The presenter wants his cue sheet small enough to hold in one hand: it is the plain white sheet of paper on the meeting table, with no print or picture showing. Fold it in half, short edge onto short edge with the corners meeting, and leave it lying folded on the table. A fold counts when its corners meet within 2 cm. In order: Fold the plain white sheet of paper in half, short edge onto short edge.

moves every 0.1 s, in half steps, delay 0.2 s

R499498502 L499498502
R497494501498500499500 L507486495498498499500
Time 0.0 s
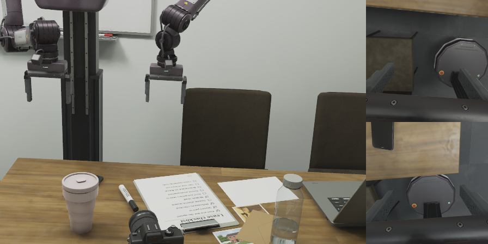C521 R403621600500600500400500500110e355589674 L493629637500600500400500500110e532525690

R497488501496500500500 L519470485496498498500
R497482501493500501500 L535450471494496499500
R497474501491500500500 L552432457491492500500
R498472499489500499500 L563424447492490498500
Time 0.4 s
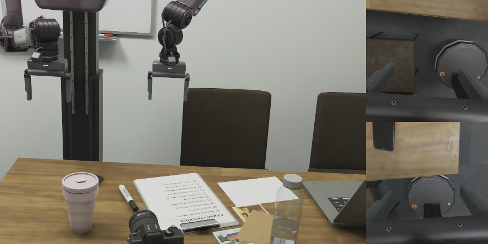C521 R403620600500600498400500500110e354589674 L496625635500600498400500498110e533522690

R498470499487500500500 L567426445492492498500
R498470499488500501500 L570432444491492500500
R498470499489500499500 L572436443489492499500
R498470499489500499500 L574440439490490497500
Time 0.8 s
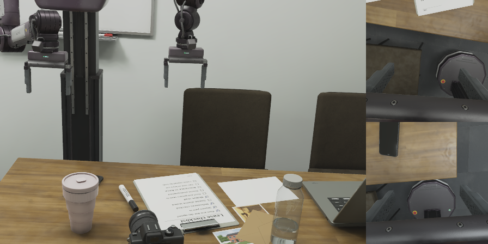C521 R403614599500599489400500500110e351589673 L511609622502600492400501492110e532505689

R498470499488500501500 L575444438490490497500
R498472499488500501500 L572454443492492498500e506538489
R498476499491500500500 L566464451492492498500e499508475
R498478499492500498500 L559470456495492497500e492472467
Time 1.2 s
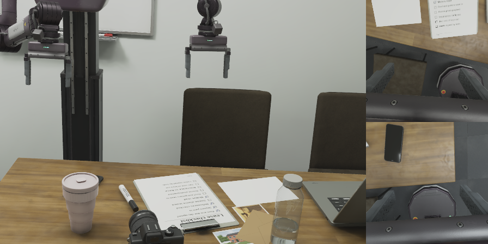C521 R403607598500598481400500500110e348589671 L528596608503599485401501484110e532504690

R497474501491500500500 L563468447492494498500e485452451
R496472500489500499500 L573466437490494497500
R496470498489500499500 L581468431490492497500
R498468499488500501500 L583476431490490497500
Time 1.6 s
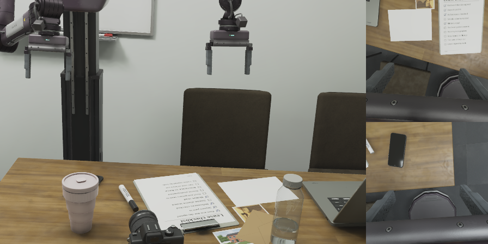C521 R403602598500596474400500500110e345588670 L544590596505598480402501479110e531501683

R498468499488500501500 L586482430490492497500
R498472499489500499500 L587486432490492497500
R497474501491500500500 L572490445490492497500
R497482501493500501500 L551492459492494498500
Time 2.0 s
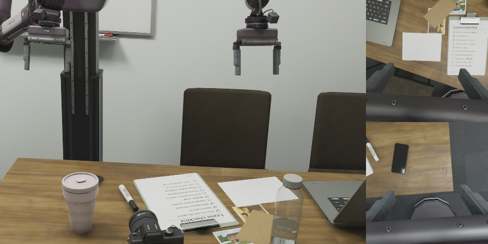C521 R403595597500594465400500500110e342587667 L563585580508596474404500473110e524495666

R498488504 L528494481
R498494504498500499500 L508496497
hold
hold
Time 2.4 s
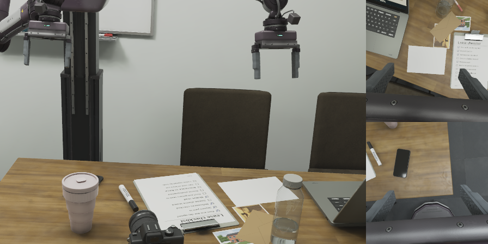C521 R403592597500592461400500500110e340586665 L573585571509595470405500469110e519500654

hold
hold
hold
R496498503 L495494506
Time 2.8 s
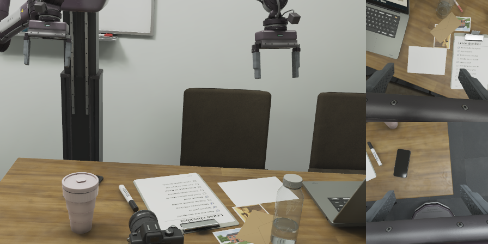C521 R403592597500592461400500500110e339586665 L573584571510595470405500469110e519500654

L494494508
hold
hold
hold
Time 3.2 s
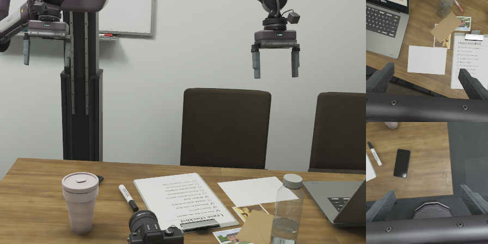C521 R403592597500592461400500500110e339586665 L573584572510595470405500469110e520499654

hold
R496504503 L496500503
R496512503e503512499 L497508505e497516494
R498520504e506522497 L497518505e497528494
R499526502e506530497 L498526504e497536494
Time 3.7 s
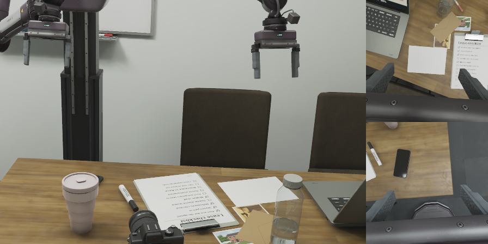C521 R403592597500592461400500500110e339586665 L573585572510595470405500469110e520499654

R497534501e504534497 L496532503e497540492
R497542501e503538499 L496540503e497546492
R498548504e501540503 L496548503e497550492
R498544504e502540501 L495542504e497546492
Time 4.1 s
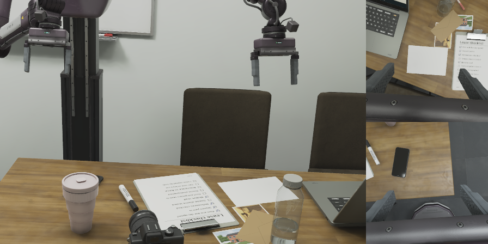C521 R403599597500592461400500500110e339593665 L573591572510595470405500469110e520506654

R496538503e504538497 L497536505e497542494
R496536503e505538496 L498532504e497542494
R496538503e505540496 L496534503e497546494
R499538502e505540496 L496536503e497546494
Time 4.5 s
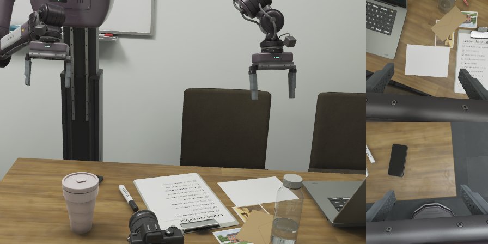C521 R403609597500592461400500500110e339602666 L573601572510595470405500469110e520515654

R499540502e504540497 L497540505e497546494
R498542504e503540499 L495540504e497546494
R496538503e505540498 L498538504e497546494
R497534501e506540497 L498534504e497544494
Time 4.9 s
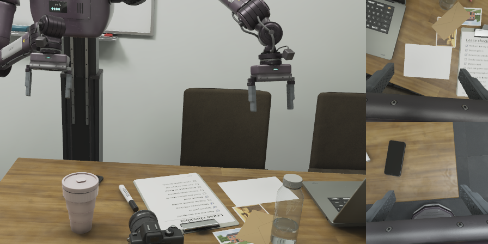C521 R403618597500592461400500500110e339611666 L573610572510595470405500469110e520524654

R499538502e504540497 L496536503e497546494
R499540502e504540497 L496536503e497544494
R496540503e504540497 L498538504e497544494
R496542503e503540499 L496540503e497548494
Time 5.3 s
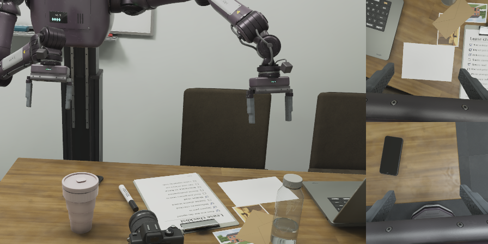C521 R403627597500592461400500500110e339620666 L573619572510595470405500469110e520534654

R499538502e504540497 L496536503e498546495
R499538502e505540498 L498536504e498544495
R498536504e505540498 L498534504e497544494
R498536504e504540497 L496534503e497544494
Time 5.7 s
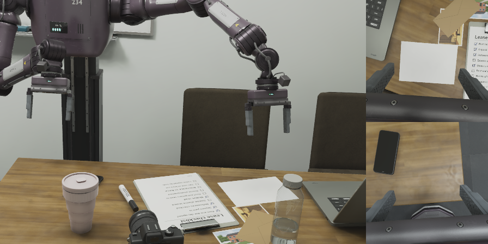C521 R403636597500592461400500500110e339629666 L573629572510595470405500469110e520543654

R497540501e504540497 L496538503e498544495
R497540501e504540497 L496538503e498544495
R499538502e504540497 L498536504e498544495
R499538502e504538497 L498536504e498546495
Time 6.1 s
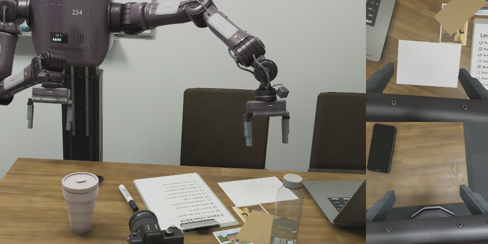C521 R403645597500592461400500500110e339638666 L573637572510595470405500469110e520552654

R499536502e504538497 L498534504e498544495
R499536502e504538497 L496534503e497542494
R497536501e504538497 L496532503e497542494
R496532503e505538496 L496530503e497540496
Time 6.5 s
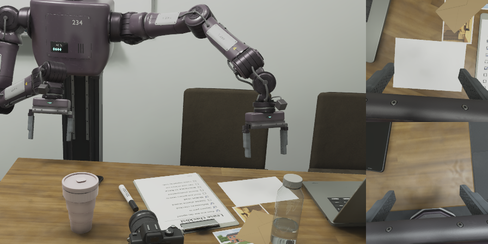C521 R403654597500592461400500500110e339647666 L573646572510595470405500469110e520561654

R498522504e507534495 L498522504e497534496
R499512502e507522495 L498512504e497524494
R499506502
L496498503
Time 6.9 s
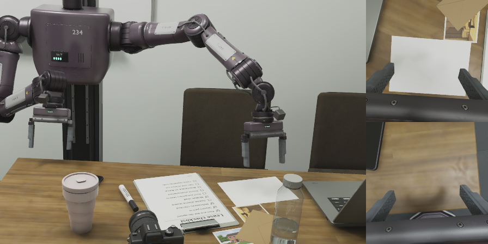C521 R403661597500592461400500500110e339655665 L573653572510595470405500469110e520568654

hold
R497500501
hold
R499498502
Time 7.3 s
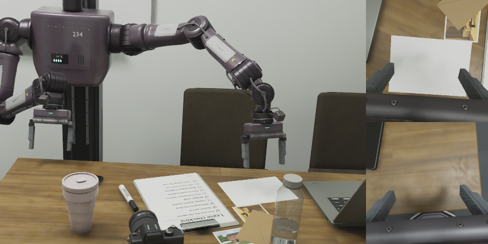C521 R403662597500592461400500500110e339656665 L572654572510595470405500469110e520569654

R499482502494500499500 L496492500
R498458499485500499500 L493486496498498499500
R498430495473500500500 L491478491
R497408494466500500500 L490472488500498500500
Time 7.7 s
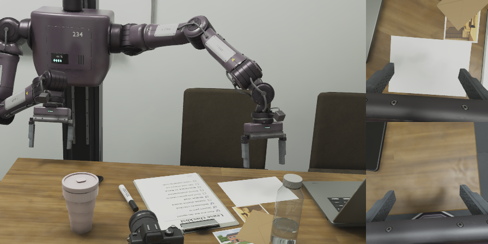C521 R403659597500591458400500500110e339656664 L572653572510595470405500469110e519569654

R497414494470500500500 L490474488
R497436496478500500500 L493482492500498500500
R500464500487500500500 L496488498
R499486502 L497494501
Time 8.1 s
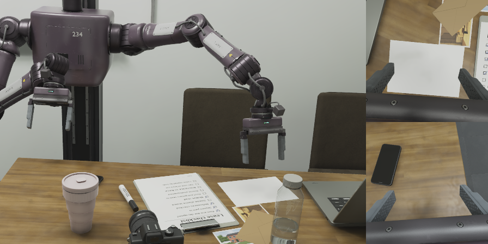C521 R403641595500579439400500500110e333650654 L571648568510595470405500468110e518567652

hold
hold
hold
hold
R499502502 L498500504
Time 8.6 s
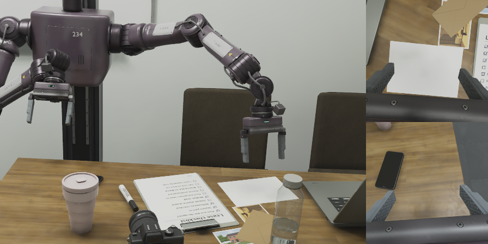C521 R403638595500577436400500500110e332648651 L571648568510595470406500467110e517567651

R499512502e500512500 L498510504e497518494
R497526501e500528500 L498524504e497532494
R497540501e499538502 L498538504e498544495
R499546502e496540503 L496544503e498546495
R499542502e497540501 L498540504e497544494
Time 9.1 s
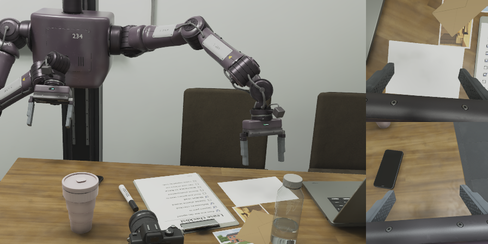C521 R403641595500577436400500500110e331651652 L571651568510595470405500467110e517570651

R498536504498500499500e501540498 L498534504e497542494
R498540504e502542501 L496538503e497546494
R497540501e502542501 L496540503e497548494
R497536501e505540498 L498536504e497544494
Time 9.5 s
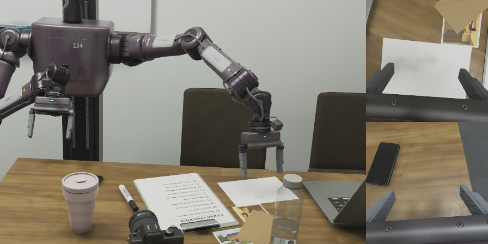C521 R403651595500577436400500500110e330659652 L571661568510595470405500467110e517579651

R499538502e505540498 L498536504e497544494
R499532502e506540497 L496530503e497542494
R497520501e510534494 L496518503e496534495
Re508516497
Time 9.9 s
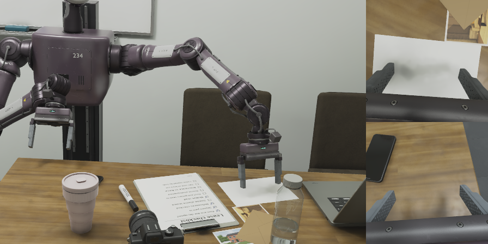C521 R403660595500576436400500500110e330669652 L571670568510595470405500467110e517588651

hold
hold
hold
hold
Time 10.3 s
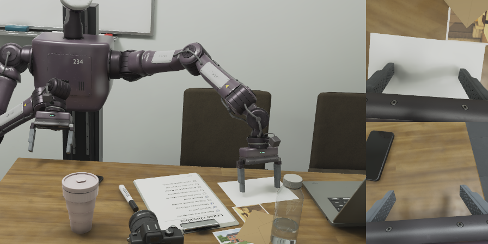C521 R403663595500576435400500500110e332673651 L571672568510595470405500467110e517592652

R499500502
L499504502
L499508502
L496510503
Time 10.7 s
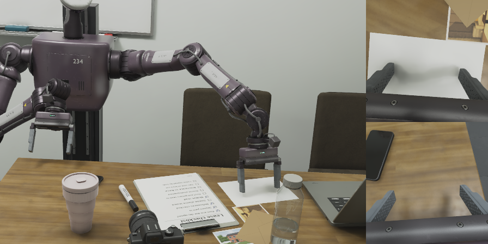C521 R403663595500576436400500500110e331673651 L571673568510595470405500467110e517592652

L496508503500500500500
L498508504
L498512504
L498498504
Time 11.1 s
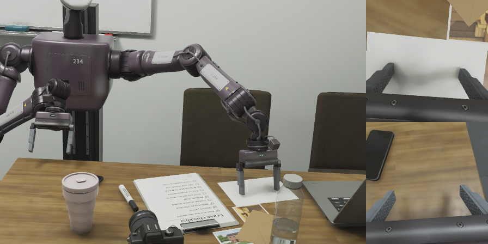C521 R403663595500576436400500500110e331673651 L571675568510595470405500467110e517593651

hold
hold
hold
hold
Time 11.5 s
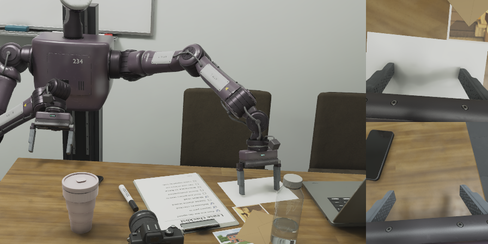C521 R403663595500576436400500500110e331673651 L571675568510595470405500467110e517593651

hold
L498500504500500500490
L498502504500500500490
L498504504500500500490
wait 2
L498504504500500500490
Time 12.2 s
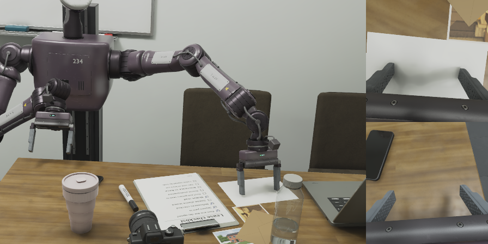C521 R403663595500576435400500500110e331673651 L571675568510595470405500467103e517593651

L498504504500500500490
L498504504502500501490
L498504504502500501490
L496504503500500500492
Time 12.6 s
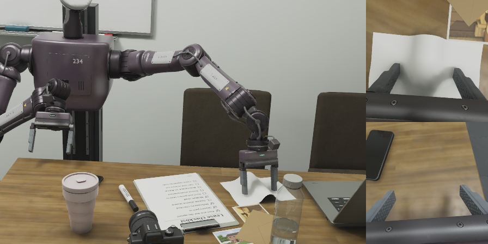C521 R403663595500576436400500500110e331673651 L571675568510595470405500468084e517593651

hold
L498504504500500500492
hold
hold
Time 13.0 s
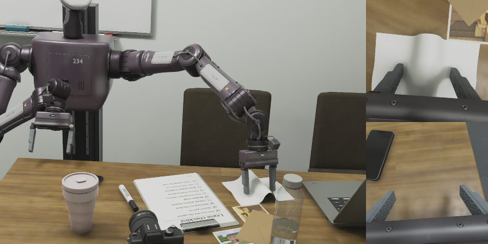C521 R403663595500576436400500500110e331673651 L571675568510595470405500468073e517593651

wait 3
L498502504500500500490
L498496504500500500490
L498488504500500500490
L497478501
L496468503500500500490
L496462503500500500490
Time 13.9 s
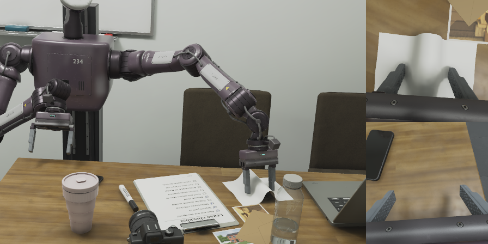C521 R403663595500576436400500500110e331673651 L571674568510595470405500468069e517593651

L497458501500500500490
L499454502501500498490
L498456504500500500490
L496470503500500500490
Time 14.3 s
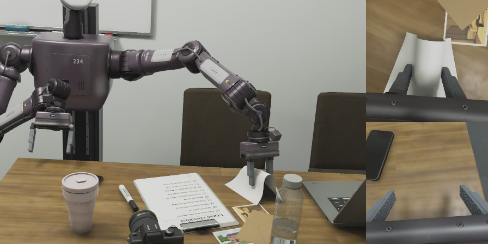C521 R403663595500576436400500500110e331673651 L571667568510595470405500468050e516590651

L498490504500500500490
L498498504500500500490
L498498504500500500490
L496496503500500500490
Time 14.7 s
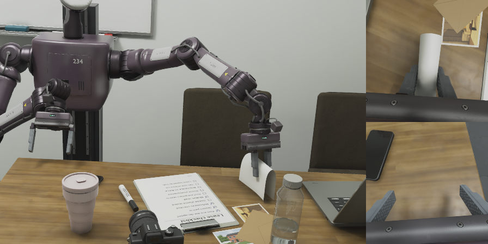C521 R403663595500576436400500500110e331673651 L571661568510595470405500468030e515587651

L496496503500500500490
L498498504500500500493
L498498504500500500495
hold
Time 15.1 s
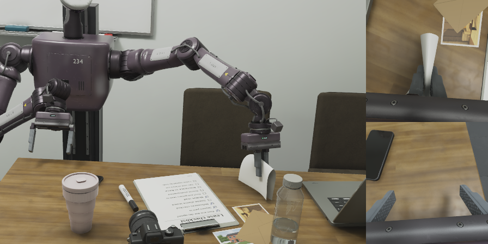C521 R403663595500576436400500500110e331673651 L571661568510595471405500468009e515587651

hold
hold
hold
L496500503499500497540
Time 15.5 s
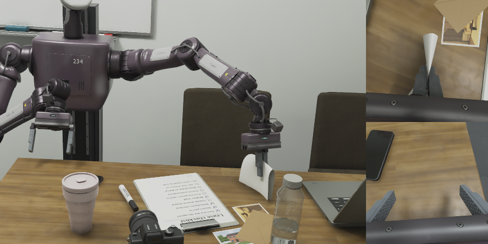C521 R403663595500576436400500500110e331673651 L571661568510595471405500468002e515587651

L496502503499500497540
L498502504498500499540
L498504504498500499540
L498502504500500500540
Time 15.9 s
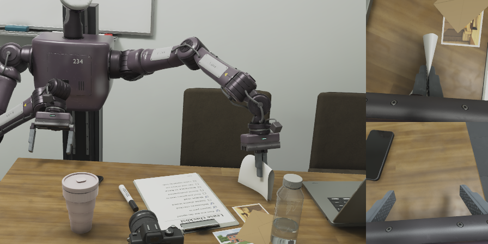C521 R403663595500576436400500500110e331673651 L571661568511595470405501468002e515587651

L497498501500500500540
L497496501500500500540
L496496503500500500540
L498498504500500500540
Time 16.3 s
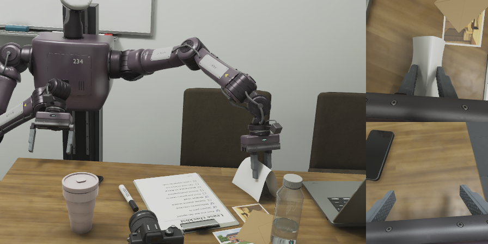C521 R403663595500576436400500500110e331673651 L571662568511595470405500468039e515587652

L498498504
hold
hold
hold
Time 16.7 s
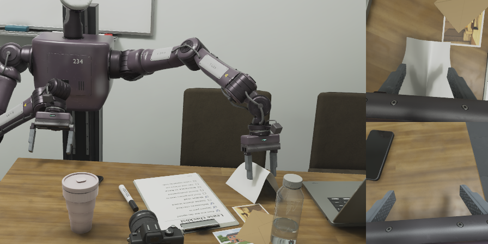C521 R403663595500576436400500500110e331673651 L571662568510595470405500468077e515588651

L498498499498500499500
L507498479495500497500
L513500457490500497484
L514500447488500496500
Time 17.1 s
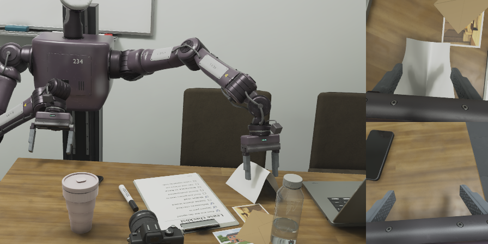C521 R403663595500576436400500500110e331673651 L571662567511594469405500468082e515588651

L515500449487500495462e483530468
L508496472e490516484
L500490496496500498460e495506493
L498486504498498499473e497502496
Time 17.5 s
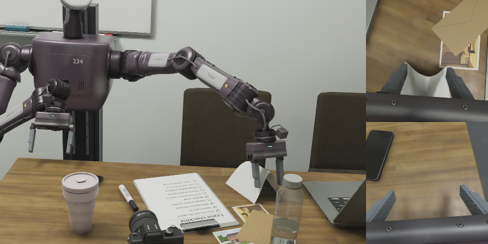C521 R403663595500577436400500500110e331673652 L575663556513592462405500468058e512594644

L498486504500498500490e497500496
L498484504500500500490e496502495
L496484503
hold
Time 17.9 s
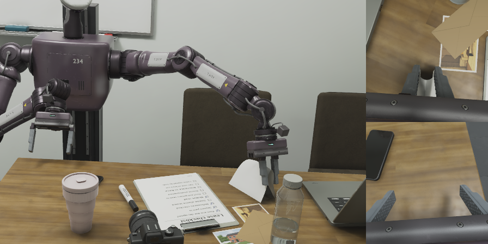C521 R403663595500576436400500500110e331673652 L575661555514591462406500467024e511593644

hold
L497496505500500500493
L497496505500500500493
L498498504500500500495
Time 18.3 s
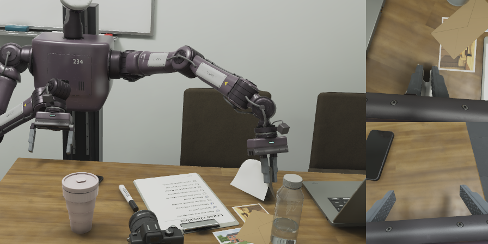C521 R403663595500576436400500500110e331673651 L575659555514591461406500467007e511593644

L496498503
hold
hold
hold
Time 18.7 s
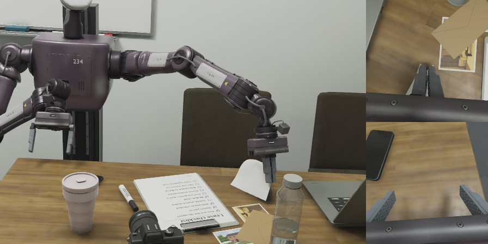C521 R403663595500576436400500500110e331673651 L575659555514591462406500467004e511593644

hold
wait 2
L497498505498500499540
L497500505498500499540
L498502504500500500540
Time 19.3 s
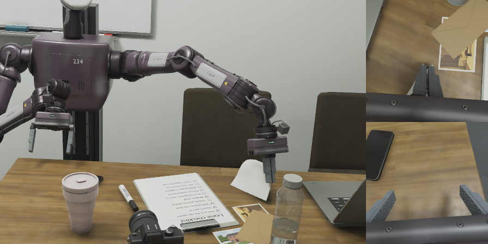C521 R403663595500576436400500500110e331673651 L575659555513591462406500467002e511593644

L496504503500500500540
L496502503500500500540
L498498504500500500540
L498496504500500500537
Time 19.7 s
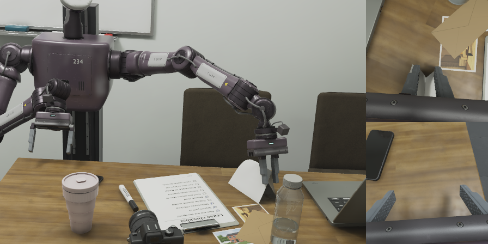C521 R403663595500576436400500500110e331673651 L575660555514591461405500467031e511593644

hold
hold
L494498508
L486500531504500500500
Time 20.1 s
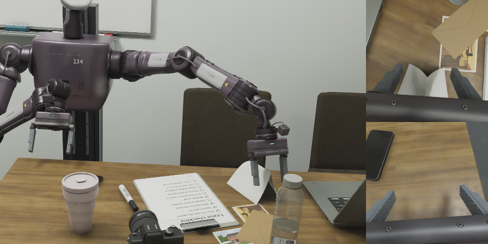C521 R403663595500576436400500500110e331673651 L575660555513591461405500467083e511594644

L480502560510500503500
L472504580513500505500
L468506587515500506483
L469504581515500506500
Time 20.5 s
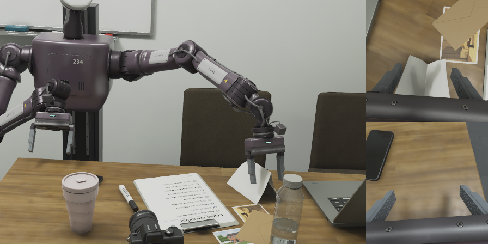C521 R403663595500576436400500500110e331673651 L573661562512593465405500467083e514588649

L474504568513500505461
L486500540510500503500
L495494513504500500460
L498490504502500501460
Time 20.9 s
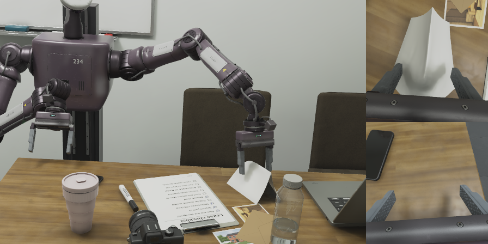C521 R403663595500576436400500500110e331673651 L567663579509596474405500467079e518580661

L496486503500500500490
L497484501500500500490
L499484502500500500490
L499490502
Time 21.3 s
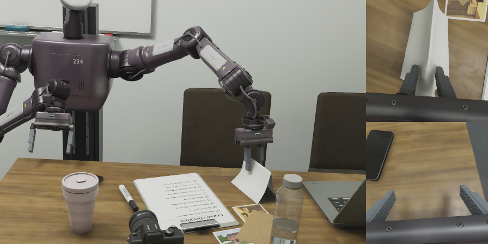C521 R403663595500577436400500500110e331673651 L566661580508597476405500468025e517579661

hold
hold
L496496503500500500492
L496496503500500500493
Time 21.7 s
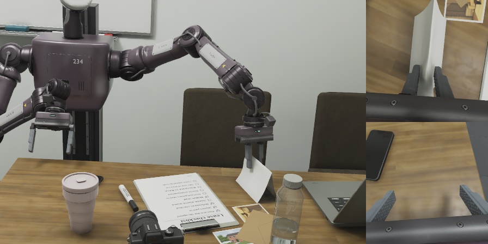C521 R403663595500576436400500500110e331673651 L567660580508597477405500468017e517578661

hold
L499498502498500499495
hold
hold
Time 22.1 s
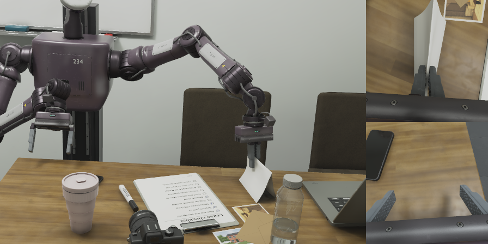C521 R403663595500576436400500500110e331673651 L566659580508597477405500468005e517578661

hold
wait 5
L504492505506500485500
L512488506511500470500
L514488507511500465500
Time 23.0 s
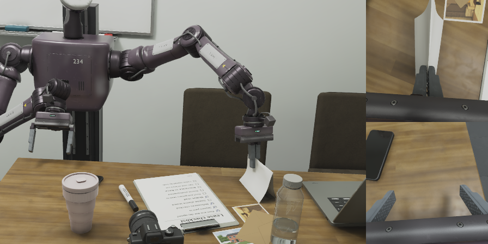C521 R403663595500576436400500500110e331673651 L567660580509597476405500468002e517578661

L516494508511500465500
L516498508511500465500
L512502508511500465500
L503506504511500465500e480502469
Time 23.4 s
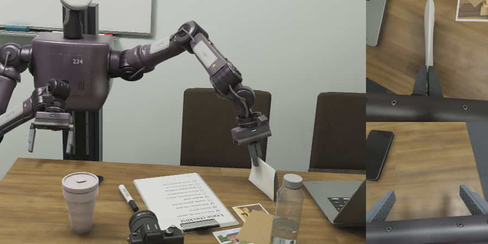C521 R403663595500576436400500500110e331673651 L570658581532593484409526469002e513574658

L491512500512500468500e486516466
L476520494508500475500e492522469
L464528491505500487500e498526474
L460536490500500500500e505528482
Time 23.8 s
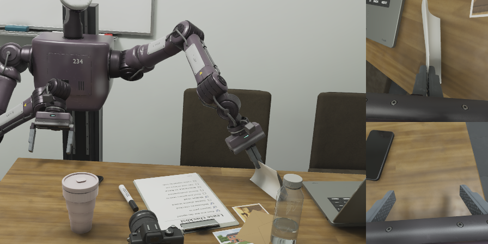C521 R403663595500576436400500500110e331673651 L571660581555583492418551472002e509574653

L463538492496498507500e506524489
L478522495
L489504499498500504500
hold
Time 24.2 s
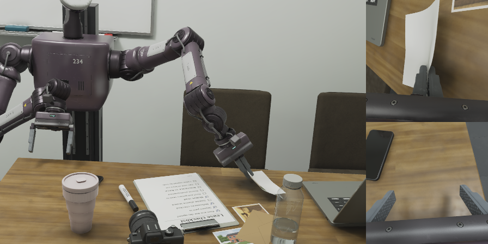C521 R403663595500576436400500500110e331673651 L563668579558581493420554472002e510579650

hold
L497498501495500513537
L496496500491500527540
L488496501490500533540
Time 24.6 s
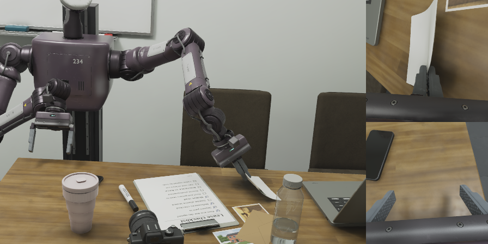C521 R403663595500576436400500500110e331673651 L562669578556582493420552472002e510579650

L481498497490500533540
L474500493487500534540
L474502493488500532540
L483502498493500519540
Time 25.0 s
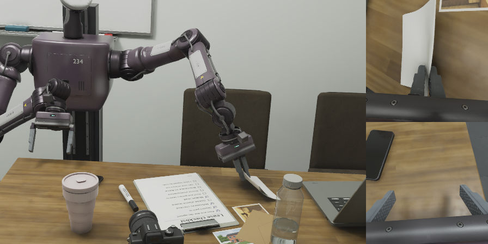C521 R403663595500576435400500500110e331673651 L560669578536592486410530469014e515581656

L494498499497500505531
L497496501
hold
hold
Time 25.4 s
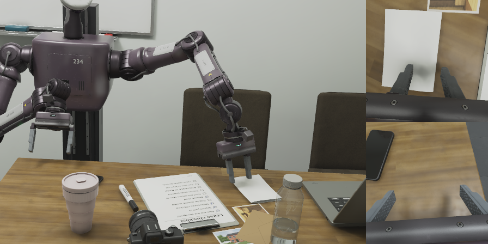C521 R403663595500576436400500500110e331673651 L557670576522596481407514467054e518583659

L496494503499500502515
L488478498494500511500
L479458493489500517524
L478432491484502514500
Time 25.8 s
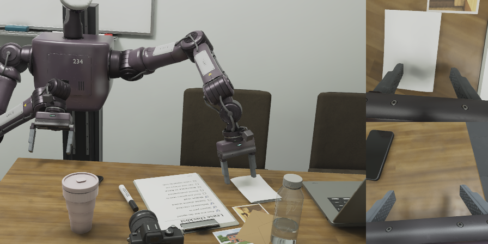C521 R403663595500576436400500500110e331673651 L556669576521596481406514468087e518583660

L479414489483502507500
L481414488484500501500
L487430491486500497500
L493460496
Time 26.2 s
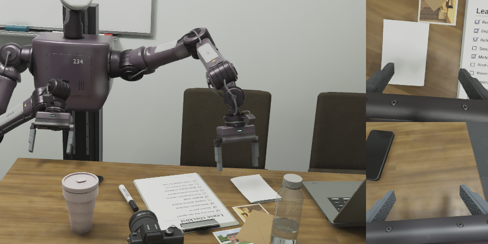C521 R403663595500576436400500500110e331673651 L552656574512595470405501468110e521580667

L497486501
hold
hold
hold
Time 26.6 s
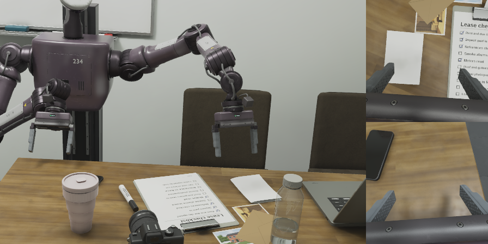C521 R403663595500576436400500500110e331673651 L551646572513592464405500468110e521578670

hold
hold
hold
hold
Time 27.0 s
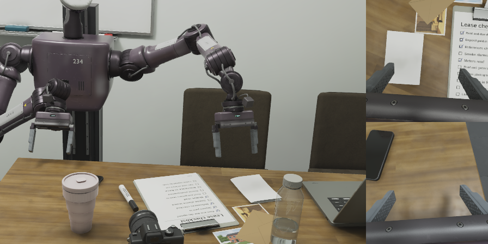C521 R403663595500576436400500500110e331673651 L551646572513592464405500468110e521578670

hold
hold
hold
hold
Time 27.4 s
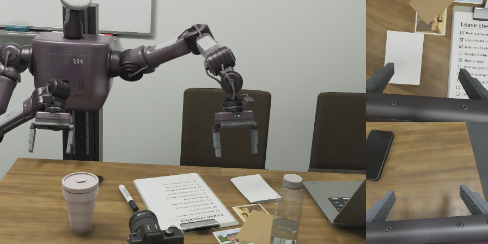C521 R403663595500576436400500500110e331673651 L551646572513592464405500468110e521578670

done
